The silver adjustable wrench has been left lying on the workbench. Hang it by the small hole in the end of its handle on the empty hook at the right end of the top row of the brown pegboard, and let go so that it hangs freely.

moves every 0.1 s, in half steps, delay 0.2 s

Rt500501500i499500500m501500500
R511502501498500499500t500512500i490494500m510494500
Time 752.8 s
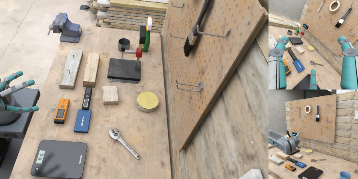C550 R422664378579511561561503421142t500418647i571541647m429541647e354640414

R526506503494502500500
R548514509482506503500t500510499i491495499m509495499
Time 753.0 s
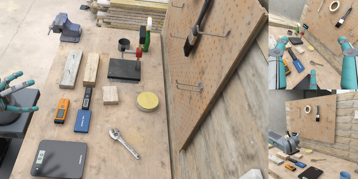C550 R422664378579511561561502421141t500422647i568539647m432539647e354640414

R570522513467512510500t500507499i491495499m509495499
R580528516455520517500t500506500i490495500m510495500
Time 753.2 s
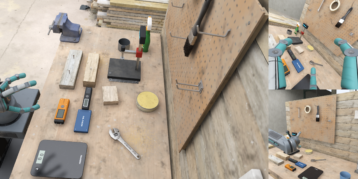C550 R425666379579513560560500420124t500430647i560535647m440535647e354640415

R582528516447526526500t500506500i490494500m510494500
R573528514442528531500t500506500i491494500m509494500
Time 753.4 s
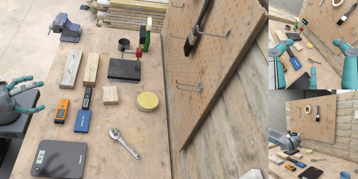C550 R432668380581523555557493418112t500434646i555532646m445532646e354640418

R566526512441530534500t500507500i496497500m504497500
R562526511440528536500t500508500i496498500m504498500
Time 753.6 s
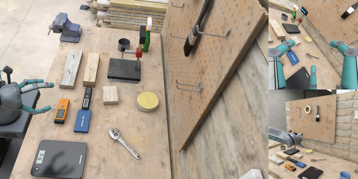C550 R438672381582538544552484416101t500438646i549528647m451528647e352640423

R560528512440528538500t500503500i499500500m501500500
R564532513440524538500t500503500i489494499m511494499
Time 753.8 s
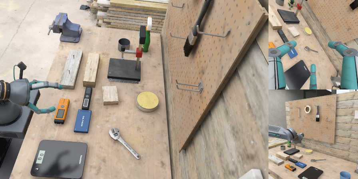C550 R444675382580553530548475416095t500443647i547527647m453527647e349640428

R568538513438520537500t500502500i499499500m501499500
R581548514439510532500t500501500i498499500m502499500
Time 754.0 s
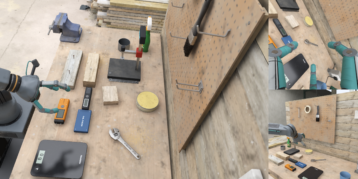C550 R448678382574565514545467417090t500444647i545526646m455526646e347640429

R594564516439498528500t500503500i504502500m496502500
R605580517445484520500t500502500
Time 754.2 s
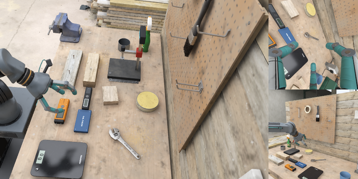C550 R454682383567574499546457422086t500445646i543525646m457525646e347640428

R609594518454472513500i502501500
R605604517464462513500
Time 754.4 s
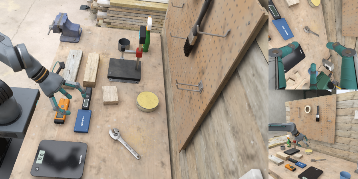C550 R463689384562578488552449431087t500447646i544525646m456525646e353640424

R600610515470458519500
R595616512478456531500
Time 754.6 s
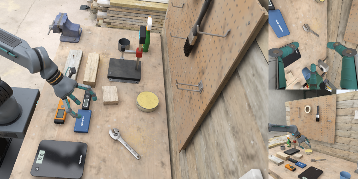C550 R472697386560578485560443443088t500447646i545526646m455526646e360640421

R591620511483458542500
R582622509489460549500
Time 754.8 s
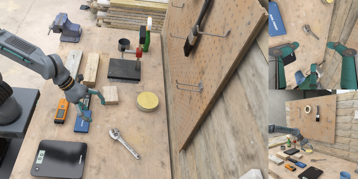C550 R480707387556582486570444456088t500447646i545526646m455526646e371642419

R569618507494464550500
R554606507499472540500
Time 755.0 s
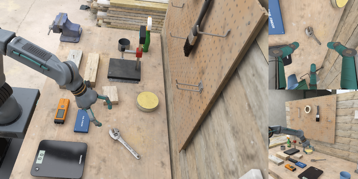C550 R487717388545588489582454467088t500447646i545526646m455526646e384646415

R541590505502484529500
R526568503503492516500
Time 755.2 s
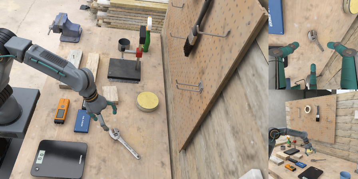C550 R492727388533594491591465476088t500447646i545526646m455526646e396651413

R515546502500498508500
R507526502
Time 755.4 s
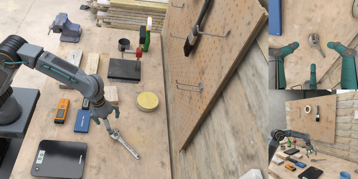C550 R495734389528596493593471478088t500447646i545526646m455526646e403655412

hold
R500502500
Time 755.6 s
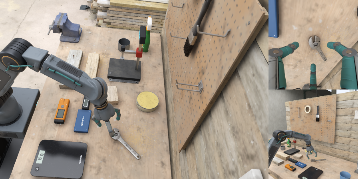C550 R496737389526596493594473479088t500447646i545526646m455526646e405657411

hold
hold
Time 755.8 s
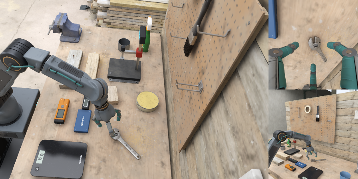C550 R496737389527596493594473479088t500447646i545526646m455526646e405657411

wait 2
R498496501
hold
R498496499
hold
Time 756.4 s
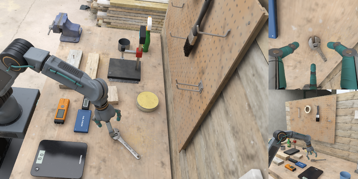C550 R496737389527596493594473479088t500447646i545526646m455526646e405657411

hold
hold
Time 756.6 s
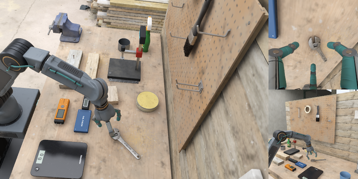C550 R496737389527596493594473479088t500447646i545526646m455526646e405657411

R500500500501500502500
R506508500503500510500
R513518500505500517500
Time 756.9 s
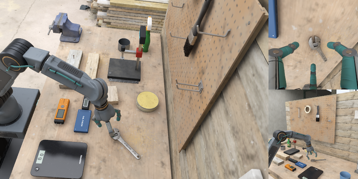C550 R496737389527596493594473479088t500447646i545526646m455526646e405657411

R525534501509500531500
R532546501512500540500
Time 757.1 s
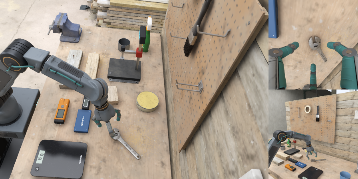C550 R496738389524597494594475479088t500447646i545526646m455526646e408659411

R527550500511502536500
R519546501508502527500
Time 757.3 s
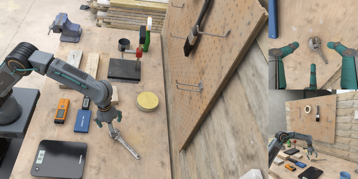C550 R498741389515599496596484478088t500447646i545526646m455526646e416666409

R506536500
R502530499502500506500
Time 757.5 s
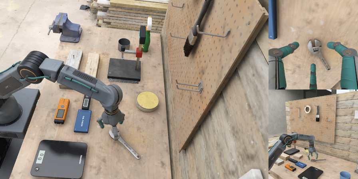C550 R500745389504600499597496477088t500447646i545526646m455526646e423673407

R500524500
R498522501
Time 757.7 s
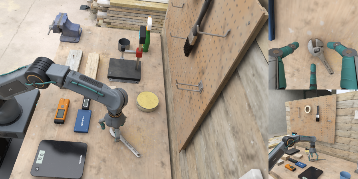C550 R501749389500600500597500477088t500447646i545526646m455526646e425675407

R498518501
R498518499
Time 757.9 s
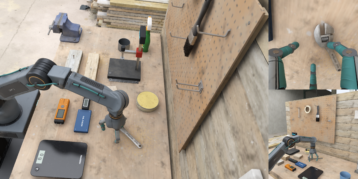C550 R501750389500600501597500477088t500447646i545526646m455526646e425676407

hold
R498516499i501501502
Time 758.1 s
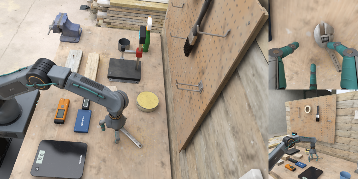C550 R501751389501600501597499477088t500447646i545526645m455526646e425675407

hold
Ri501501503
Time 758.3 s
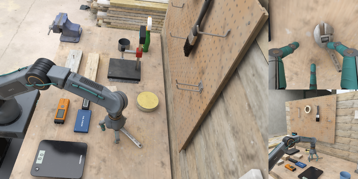C550 R501751389502600502597499477088t500447646i545526645m455526646e424675406

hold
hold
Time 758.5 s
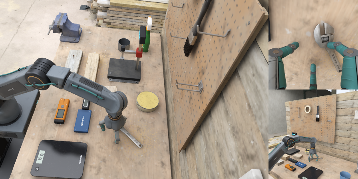C550 R501751389502600502597499477089t500447646i545526645m455526646e424675406

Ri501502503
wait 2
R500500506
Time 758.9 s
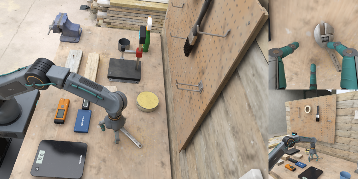C550 R501751389502600502597498477089t500447646i545526646m455526646e424675406

R502486514
R507480546494500508500i501502502
R511480574492500509500
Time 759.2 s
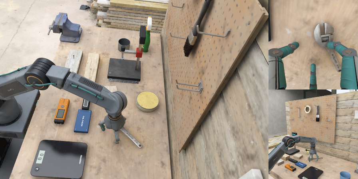C550 R501750389502600502597499477088t500447646i544526647m455526646e424675407

R513494580i499499499
R508512564495500504500
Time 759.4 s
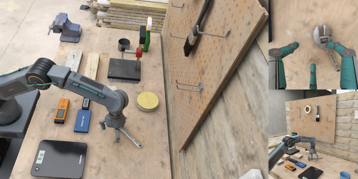C550 R501749393500600501597501477090t500447646i546528649m455526646e426675410

R504522536i499499498
R501526516
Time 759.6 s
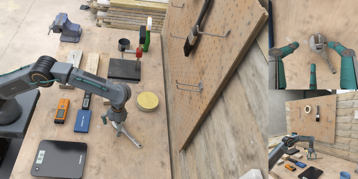C550 R503748400498600499597502477089t500447646i545527648m455526646e427676413

R499524504
R498524501
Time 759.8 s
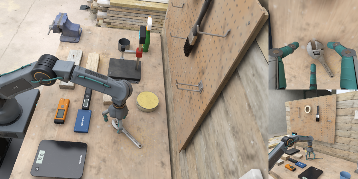C550 R503751403497600498597502477088t500447646i545526647m455526646e427677415

R498518499
R498514499i501500500
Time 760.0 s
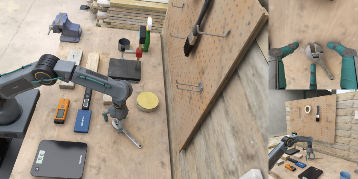C550 R503753403497600498597502477088t500447646i545526647m455526646e428677415

R499514498
Ri501500501
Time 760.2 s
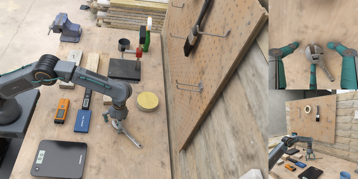C550 R503753403498600498597501477088t500447646i545526646m455526646e427677414

hold
Ri502500502
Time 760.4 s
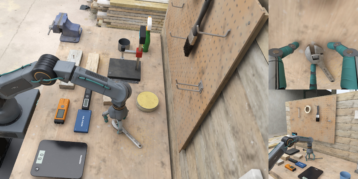C550 R503754403499600499597501477088t500447646i544526645m455526646e427677414

hold
Ri502501503m500501501
Rt500505500i495497501m505498500
Rm505498500
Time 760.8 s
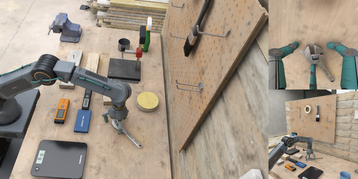C550 R503754403499600499597501477088t500447646i544525646m455526646e427676414

Rt500505500m504497500
Rt500505500m504497500
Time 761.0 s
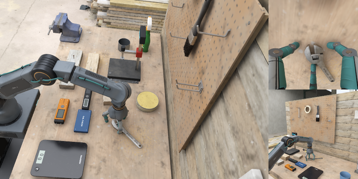C550 R503754404499600499597501477083t500451647i544525646m457525646e427676414

Rt500505500m504497500
Rt500505500i499500501m504497500
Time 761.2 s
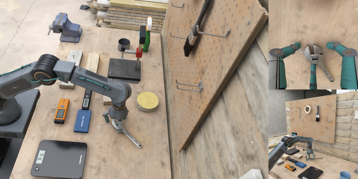C550 R503754404499600499597500477081t500453647i544525646m458524646e427676414

Rt500505500m504498500
Rt500505500m504498500
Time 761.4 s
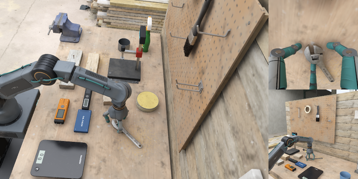C550 R503754404499600499597500477077t500456647i544525646m460523646e427676414

Rt500505500i499500501m500500501
Rt500505500m499500500
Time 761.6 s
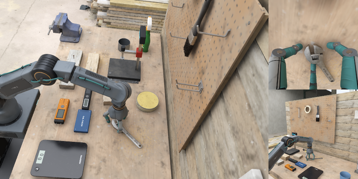C550 R503754403499600499597500477075t500459647i544525646m461523646e427676414

Rt500505500
Rt500505500
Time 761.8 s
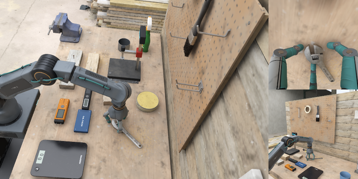C550 R503754404499600499597500477073t500462647i544525646m461523647e427676414

Rt500505500
Rt500505500
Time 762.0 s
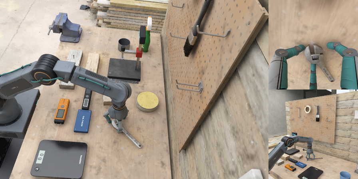C550 R503754404499600499597501477072t500466647i544525645m460523646e427676414

Rt500501500i498499501m501499500
Rt500509497i487492499m513492498
Rt500517494i475485496m524486494
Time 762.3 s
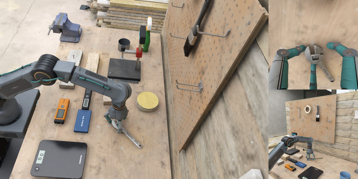C550 R503754404499600499597501477071t500467647i544526646m460524646e427677414

Rt500523491i467481492m530482490
Ri475486494m525483491
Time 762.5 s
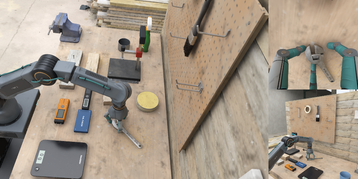C550 R503754404499600499597501477060t500471645i538522645m466522646e427677414

Rt500522491i472484492m525484490
Rt500521491
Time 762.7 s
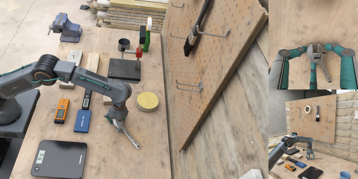C550 R503754404499600499597501477056t500473645i538522645m468519645e427677414

hold
Ri472483491
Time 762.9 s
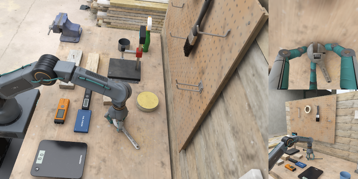C550 R503754404499600499597501477056t500473645i538522645m468519645e427677414

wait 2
R497504497
R497494497e504490501
R497478497e504474501
R497460497i472482491e504458501
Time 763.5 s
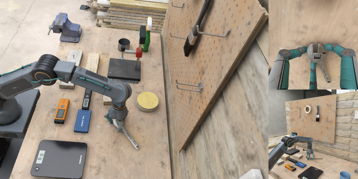C550 R503754404499600499597501477056t500473645i538522645m468519646e427677414

R498440499e501448502
R498430501e498444501
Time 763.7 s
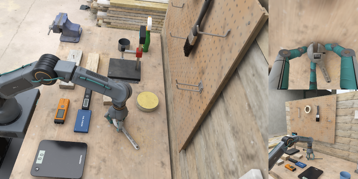C550 R503752403497600498597502477056t500474645i537523645m468518646e428673414

R498432501t500520492i473480491m525487490e498444501
R498438501e498446501
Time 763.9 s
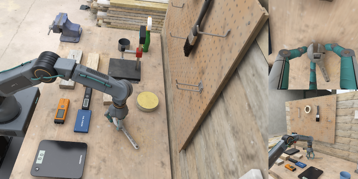C550 R503748403497600498597503477055t500474645i537523645m468518646e428669414

R498446499e500448500
R498446499e500448500
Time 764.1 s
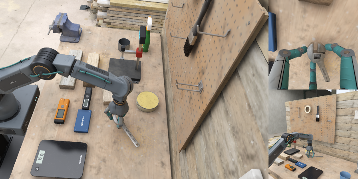C550 R503742403497600498597503477055t500474645i538522646m468518646e428664414

R498446499e500448500
R500444500e500448500
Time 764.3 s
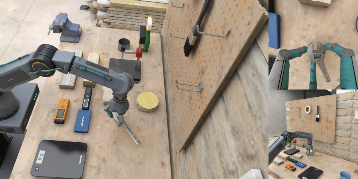C550 R503738403497600498597503477055t500473645i538522646m468518646e428660414

R500446500i472480489e500448500
R498444501e500446500
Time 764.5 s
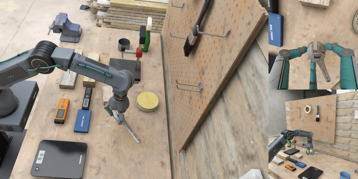C550 R503733403497600498597503477055t500473645i538522646m468518646e428656414

R498444499e498446501
R498444499e498446501
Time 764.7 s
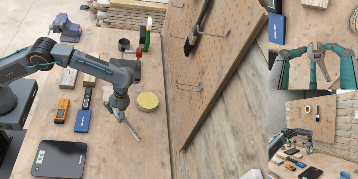C550 R503729403497600498597503477055t500473645i538522646m468518646e428652414

R498444499e500448500
R498448501e500448500
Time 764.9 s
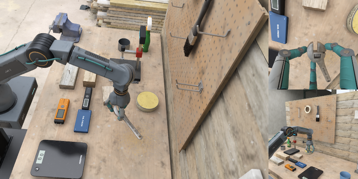C550 R503724403497600498597503477055t500473645i538521646m468518646e428647414

R498448501e500448500
R498448501e500448500
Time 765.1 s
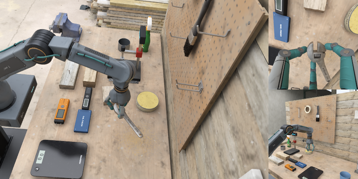C550 R503720403497600498597503477055t500473645i538521646m468518646e428643414

R498446501e500448500
R498450499e500448500
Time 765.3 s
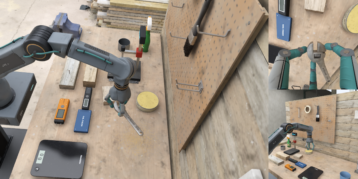C550 R503716403497600498597503477055t500473645i538521646m468518646e428639414

R498458499e502450499
R498470499e502462499
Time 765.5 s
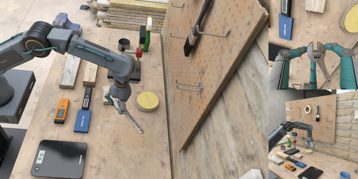C550 R503712403497600498597503477055t500473645i538521646m468518646e428634414

hold
hold
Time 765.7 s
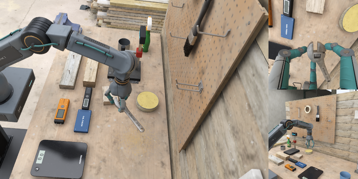C550 R503709403497600498597503477055t500473645i538521646m468518646e428631414

hold
R498476499499498496500
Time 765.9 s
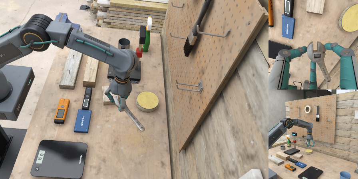C550 R503708403497600498597503477055t500473645i538521646m468518646e428630414

R496454495498494492500
R493418490493488477500
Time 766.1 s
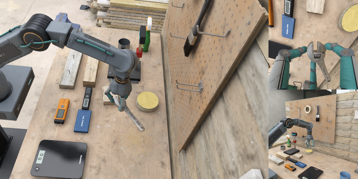C550 R503708403497600498597503477055t500473645i538521646m468518646e428630414

R487390485486484460500
R484376482481480443500t501519492i472479488
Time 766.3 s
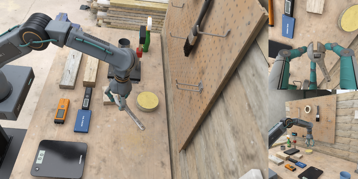C550 R503704403499600498598500479055t500473645i538521646m468518646e425626415

R482378480477478434500
R483384478474478431500
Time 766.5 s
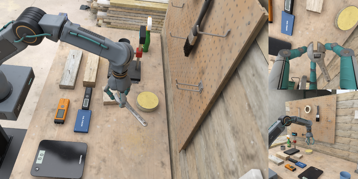C550 R503695401511599494598488484055t500473645i538521646m468518646e415616416

R484384475470476432500t501520492m523487491
R485370469469474442500
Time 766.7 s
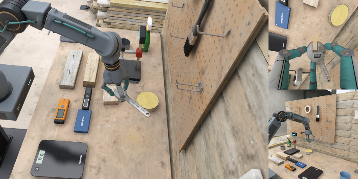C550 R502685399531595489595468492055t500473645i539521646m469518646e403607417

R487358462469470457500
R491348455470470475500
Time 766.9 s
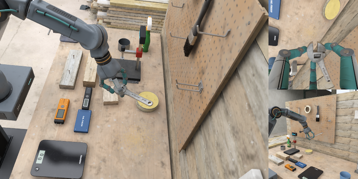C550 R501675397549586484587450501055t500473646i539521646m469518646e392601418

R498346449472468491500
R505344444471466494500
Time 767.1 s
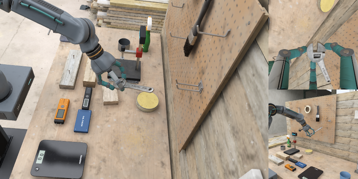C550 R500663394560578481580441513055t500473646i539520646m469517646e385598418

R512348440472464489500
R522358441474464481500
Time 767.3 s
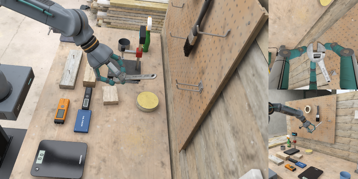C550 R500650390563575481577441525055t500472646i539520646m469517646e384598417

R532374445478466473500
R540400453484474473500t501521491i470481488m522488491
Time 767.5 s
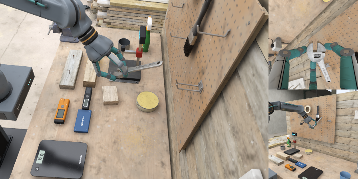C550 R502638385568572482572442538055t500472646i539520646m469517646e384598416

R543422462489482478500
R538448474
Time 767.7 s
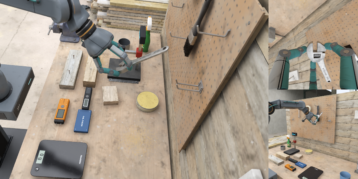C550 R505627380574565485563439548055t500472646i539520646m469517646e385599413

R529468485498496492500
R517484493
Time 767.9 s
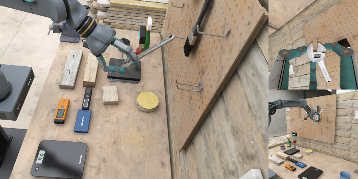C550 R509621377578561487557437553055t500472646i539520646m469517646e388600411

Rt501521492m521488492
R499494498
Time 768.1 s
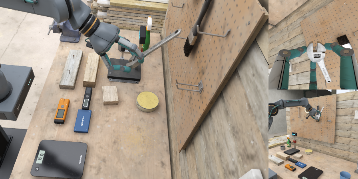C550 R511619376579560488556437554055t500472646i539520646m469517646e390601410

R498496499499500498500
hold
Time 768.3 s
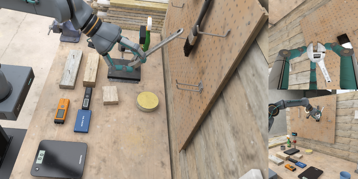C550 R512618376580559488556437554055t500472646i539520646m469517646e391601410

hold
R498496501
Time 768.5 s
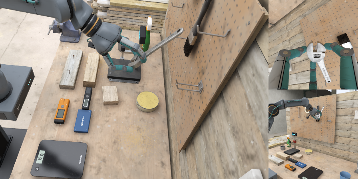C550 R512618376580559487555436554055t500472646i539520646m469517646e390601410

Rt501521491i470480487m520489492
hold
hold
Rt501521491i471481488
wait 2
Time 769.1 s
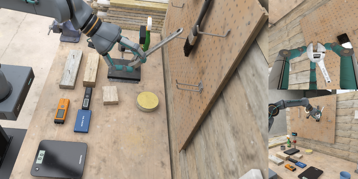C550 R512618376580559487555436554055t500472646i538520646m468517646e390601410

R500490494
R503480489501498498500
R506468479501494496500
R512460471501492496500t501521491i471480488m519489493
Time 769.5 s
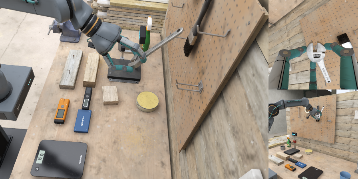C550 R512618375580559487555436554055t500472646i538520646m468517646e391602410

R521456465501492496500t501521491
R527456463501492496500t501521491
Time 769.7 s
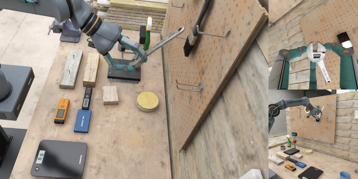C550 R513615374581558489554436555055t500472646i538520646m468517646e393603408

R526466469499494496500t501521491i470480488
R520474477499494496500t501521491i470480487
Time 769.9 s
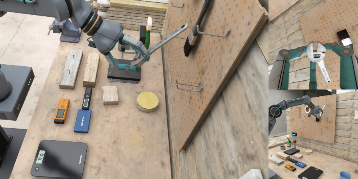C550 R515611371581557491552435556055t500472646i538520646m468517646e398607404

R511484486t501521491
R505490494t501521491m519490493
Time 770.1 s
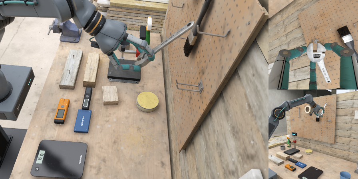C550 R517609368582557492550435557055t500472646i538520646m468517646e403610401

Rt501521491i471480488
Rt501521491
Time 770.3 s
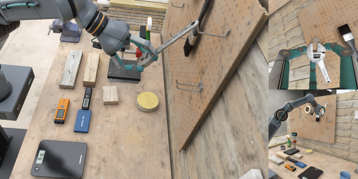C550 R518608367582556493549435558055t500472646i538520645m468517646e405612400

Rt501521491
Rt501521491
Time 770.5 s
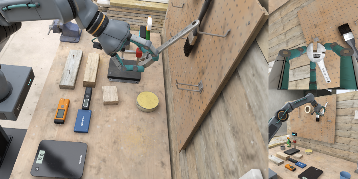C550 R518608367582556493549435558055t500472646i538520645m468517646e405612400

Rt501521491
R501498502t501521491
R503498503t501521491
R505502503t501522491
R506504500t501522491
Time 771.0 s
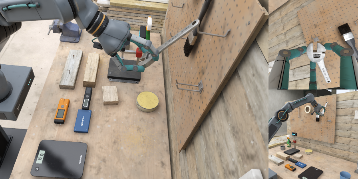C550 R519608367582556493549435558055t500472646i538520645m468517646e405612400

R508506500t501522491
R510508499t501521491
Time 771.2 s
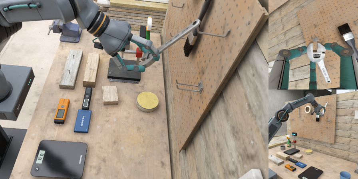C550 R519608367582556493549435558055t500472646i538520645m468517646e406612400

R508512500t501522491
R506510500t501522491
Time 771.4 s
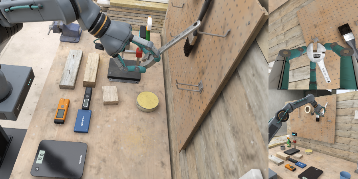C550 R520609367582556493549435558055t500472646i538520645m468517646e406613400

R502506499t501522491
Rt501522491
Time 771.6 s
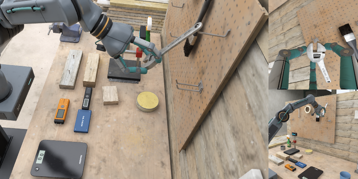C550 R521610367582556493549435558055t500472646i538520645m468517646e406613400

Rt501522491
Rt501522491
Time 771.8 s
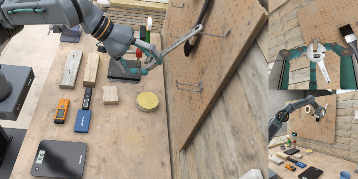C550 R522611367582556493549435558055t500472646i538520645m468517646e406613400

Rt501522491
R498496501499500498500t501522491i472479488
R499498496t501522491
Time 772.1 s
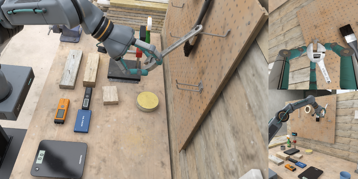C550 R522611367582556493549435558055t500472646i538520645m468517646e406613400

R500502494497500497500t501521491m518490494
R505508490494498495500t501521491
R511514488491498492500t501521491i471480488
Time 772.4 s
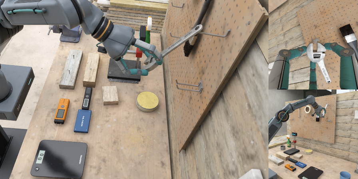C550 R522611367583556493549435558055t500472646i539520645m468517646e406613400

R523518487489496484500t501522491i470479487
R531522485488496479500t501522491
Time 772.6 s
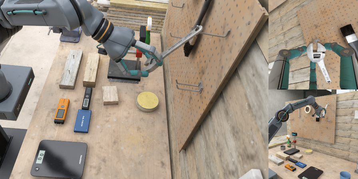C550 R522612366583555493548435559056t500472646i539520645m468517646e405612400

R532518482488496481500t501521491i471480487
R528512483489498484500t501521491
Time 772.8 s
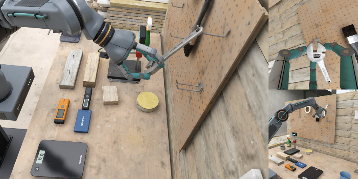C550 R525614365586551492544435562055t500472646i539520645m468517646e404611400

R525504484490498488500t501521491
R523502487491496490500t501521491i471480488
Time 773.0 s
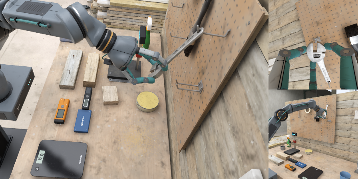C550 R528616363589546491540435565056t500472646i538520645m468517646e404611400

R524502489491496492500t501521491i472480488
R523502487491496492500t501521491
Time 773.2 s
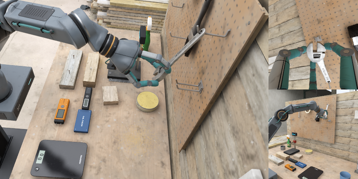C550 R530616362590543491538436567055t500472646i538520645m468517646e405612399

R523498487491496492500t501521491
R521500488492496494500t501521491i471480488
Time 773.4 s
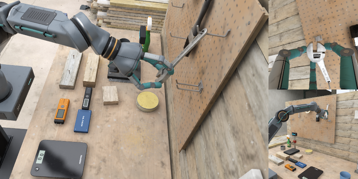C550 R532617361591541491535437569056t500472646i539520645m468517646e407614399

R521498488492498494500t501521491
R522500489492498494500t501521491i472480488
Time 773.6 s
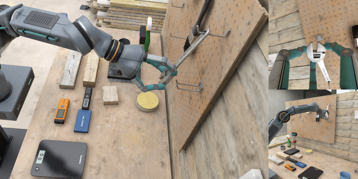C550 R534617360592539491533438571056t500472646i539520645m468517646e409615397

R522498489493498492500t501521491
R522498489494496493500t501521491
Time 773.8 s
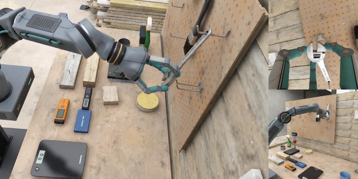C550 R536617359592537491532439573056t500472646i538520645m468517646e411617397

R522500489494496493500t501521491
R522500491496496493500t501521491
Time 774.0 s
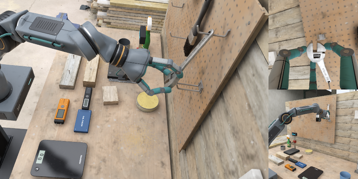C550 R538617358593535490530440574056t500472646i539520645m468517646e412619396

R524502495498494492500t501521491
R524500497502494491500t501521491
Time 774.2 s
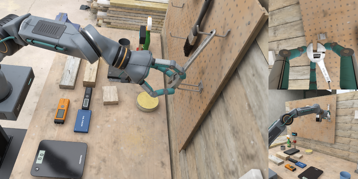C550 R541617357594534491528441576056t500472646i539520645m468517646e415621394

R527504500503494489500t501521491
R528504502506494486500t501521491
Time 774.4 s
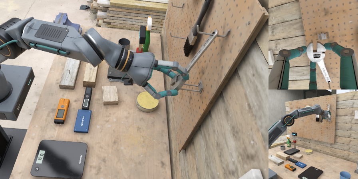C550 R543618357595532492526441576056t500472646i539520645m468517646e417624393

R526506511508496483500t501521491
R523508516511498482500t501521491
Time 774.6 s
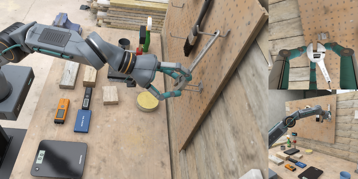C550 R545618357596529494523439576056t500472646i539520645m468517646e418626392

R523510520515500479500t501521491
R523510522517500478500t501521491
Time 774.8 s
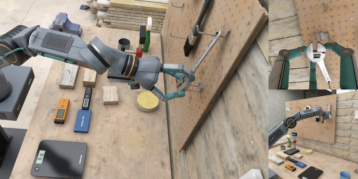C550 R548619357597525496519437575056t500472646i539520645m468517646e419627392

R525508520517500478500t501521491
R526506517515498479500t501521491
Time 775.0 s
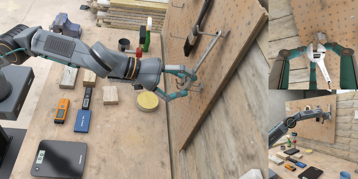C550 R550620359598519497515432572056t500472646i539520645m468517646e419626393

R525508514513498480500t501521491
R522508510510498483500t501521491
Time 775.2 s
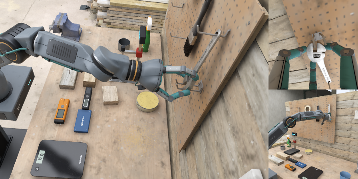C550 R552621361599513498511428569055t500472646i539520645m468517646e420627394

R515506508506500486500t501521491
R508500506505500490500t501521491
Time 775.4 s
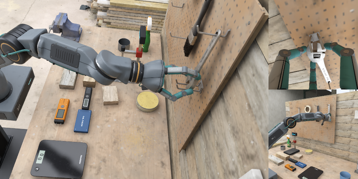C550 R555622362600508499506425566055t500472646i539520645m468517646e421628394

Rt501521491
Rt501521491i471480488
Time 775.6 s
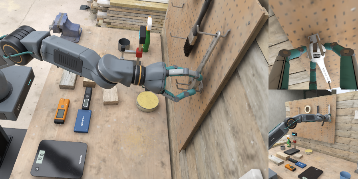C550 R556622363600504499503424565055t500472646i539520645m468517646e421629394

Rt501521491
Rt501521491
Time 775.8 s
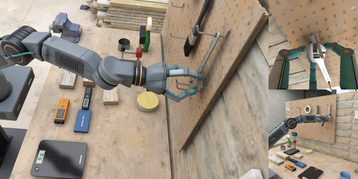C550 R557622363600502499502423564055t500472646i539520645m468517646e422629394

Rt501521491
Rt501521491
Rt501521491
Rt501521491
R496496501t501521491m517489494
Rt501521491
Rt501521491
Rt501521491i470479487m518490494
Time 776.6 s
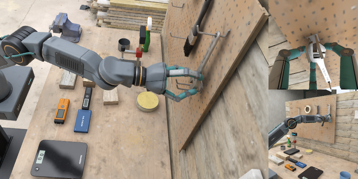C550 R557622363600502499502423564055t500472646i538520645m468516646e422629394

Rt501521491
Rt501521491
Rt501521491i471480487
Rt501511496i485489495m509495497
Rt500500501i500500501m501500500
Rt500498500i502501500m498501500
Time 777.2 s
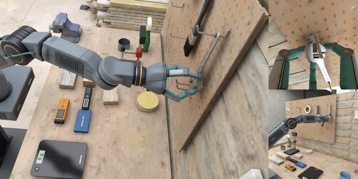C550 R556622363600502499502423564056t500471646i538520645m468516646e422629394

Rt500497499i503502500m496502500
Rt500485499i507506500m490506500
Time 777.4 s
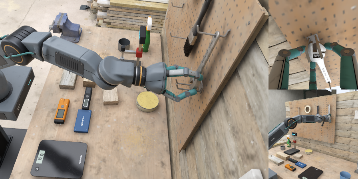C550 R556622363600502499502423564059t500469647i541520646m468517646e422629394

Rt500478499i512509500m490507500
Rt500484500i508507501
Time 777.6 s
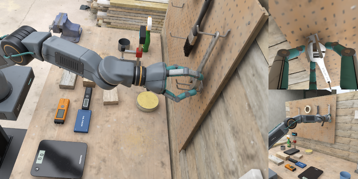C550 R556622363600502499502423564066t500465646i543522646m464519646e422629394

Rt500494500i501502500m497503500
Ri494498500
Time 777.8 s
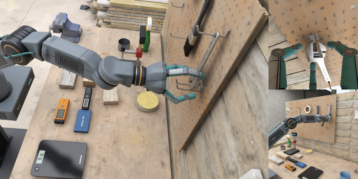C550 R556622363600502499502423564087t500450646i550528646m458523646e422629394

Ri492496500
hold
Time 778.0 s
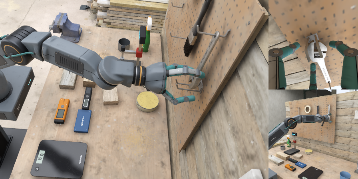C550 R556622363600502499502423564087t500450646i548528646m457524646e422629394

hold
R494498502
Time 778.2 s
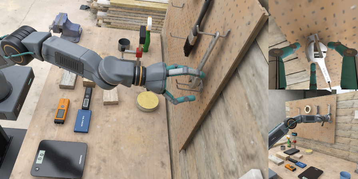C550 R556622363600502499502423564083t500450646i544525646m457524646e422629394

R488498501
R473496502
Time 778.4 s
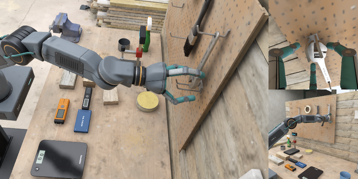C550 R556622363600502499502423564083t500451646i543525646m457524646e421629394

R452494501
R432490501500500508500
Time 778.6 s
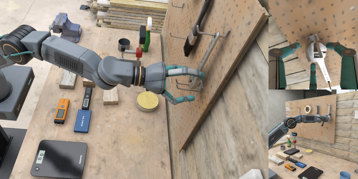C550 R555622363600502499502423564083t500451646i543525646m457524646e420627395

R417486501499500519500
R415484502500500527500
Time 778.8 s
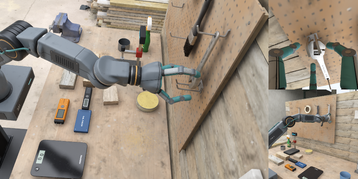C550 R550622363600503499503423564083t500451646i543525646m457524646e415622396

R423484502499500532500
R432484501500500535500
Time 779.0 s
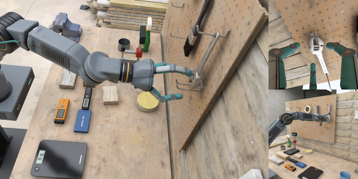C550 R543621363600510499508424564083t500451646i543525646m457524646e409616397

R435482500500500537500
R429478500501500539500
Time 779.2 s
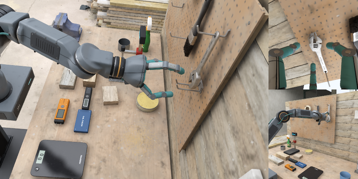C550 R537620364598519500515425564083t500451646i543525646m457524646e405612398

R418474499500500542500
R418472497500502537500
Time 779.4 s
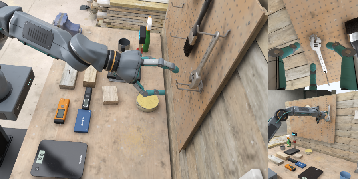C550 R532618364596530500523427564083t500451646i543525646m457524646e402610399

R430476495500502527500
R453482497
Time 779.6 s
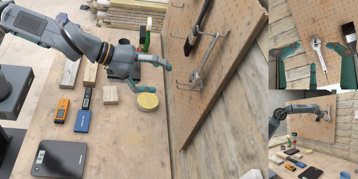C550 R525616364592540500531430564083t500451646i543525646m457524646e399608400

hold
R490496501
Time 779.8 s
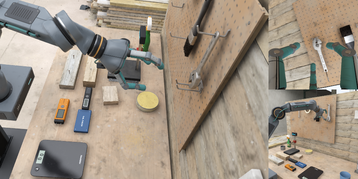C550 R520615363589545499535432564083t500451646i543525646m457524646e397607400

hold
hold
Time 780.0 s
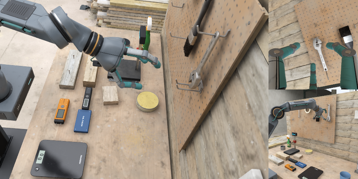C550 R519614364589546499536432564083t500451646i543525646m457524646e396607400

R500498500
hold
hold
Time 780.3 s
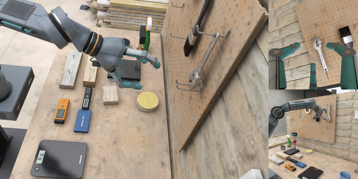C550 R519615364589546499536432564083t500451646i543525646m457524646e396606400

hold
hold
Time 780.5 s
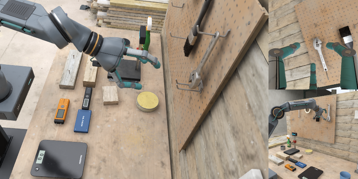C550 R519615364589546499536432564083t500451646i543525646m457524646e396607400

hold
hold
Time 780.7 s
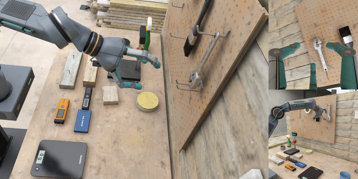C550 R519615364589546499536432564083t500451646i543525646m457524646e396607400

R498498501
hold
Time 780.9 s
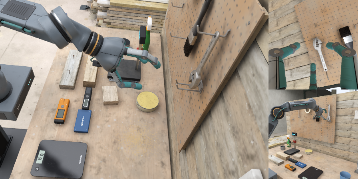C550 R519615364589546499536432564083t500451646i543525646m457524646e396607400

hold
hold
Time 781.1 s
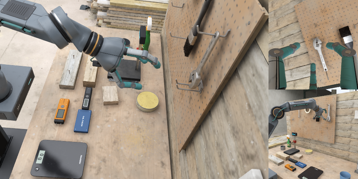C550 R519615364589546499536432564083t500451646i543525646m457524646e396607400

done
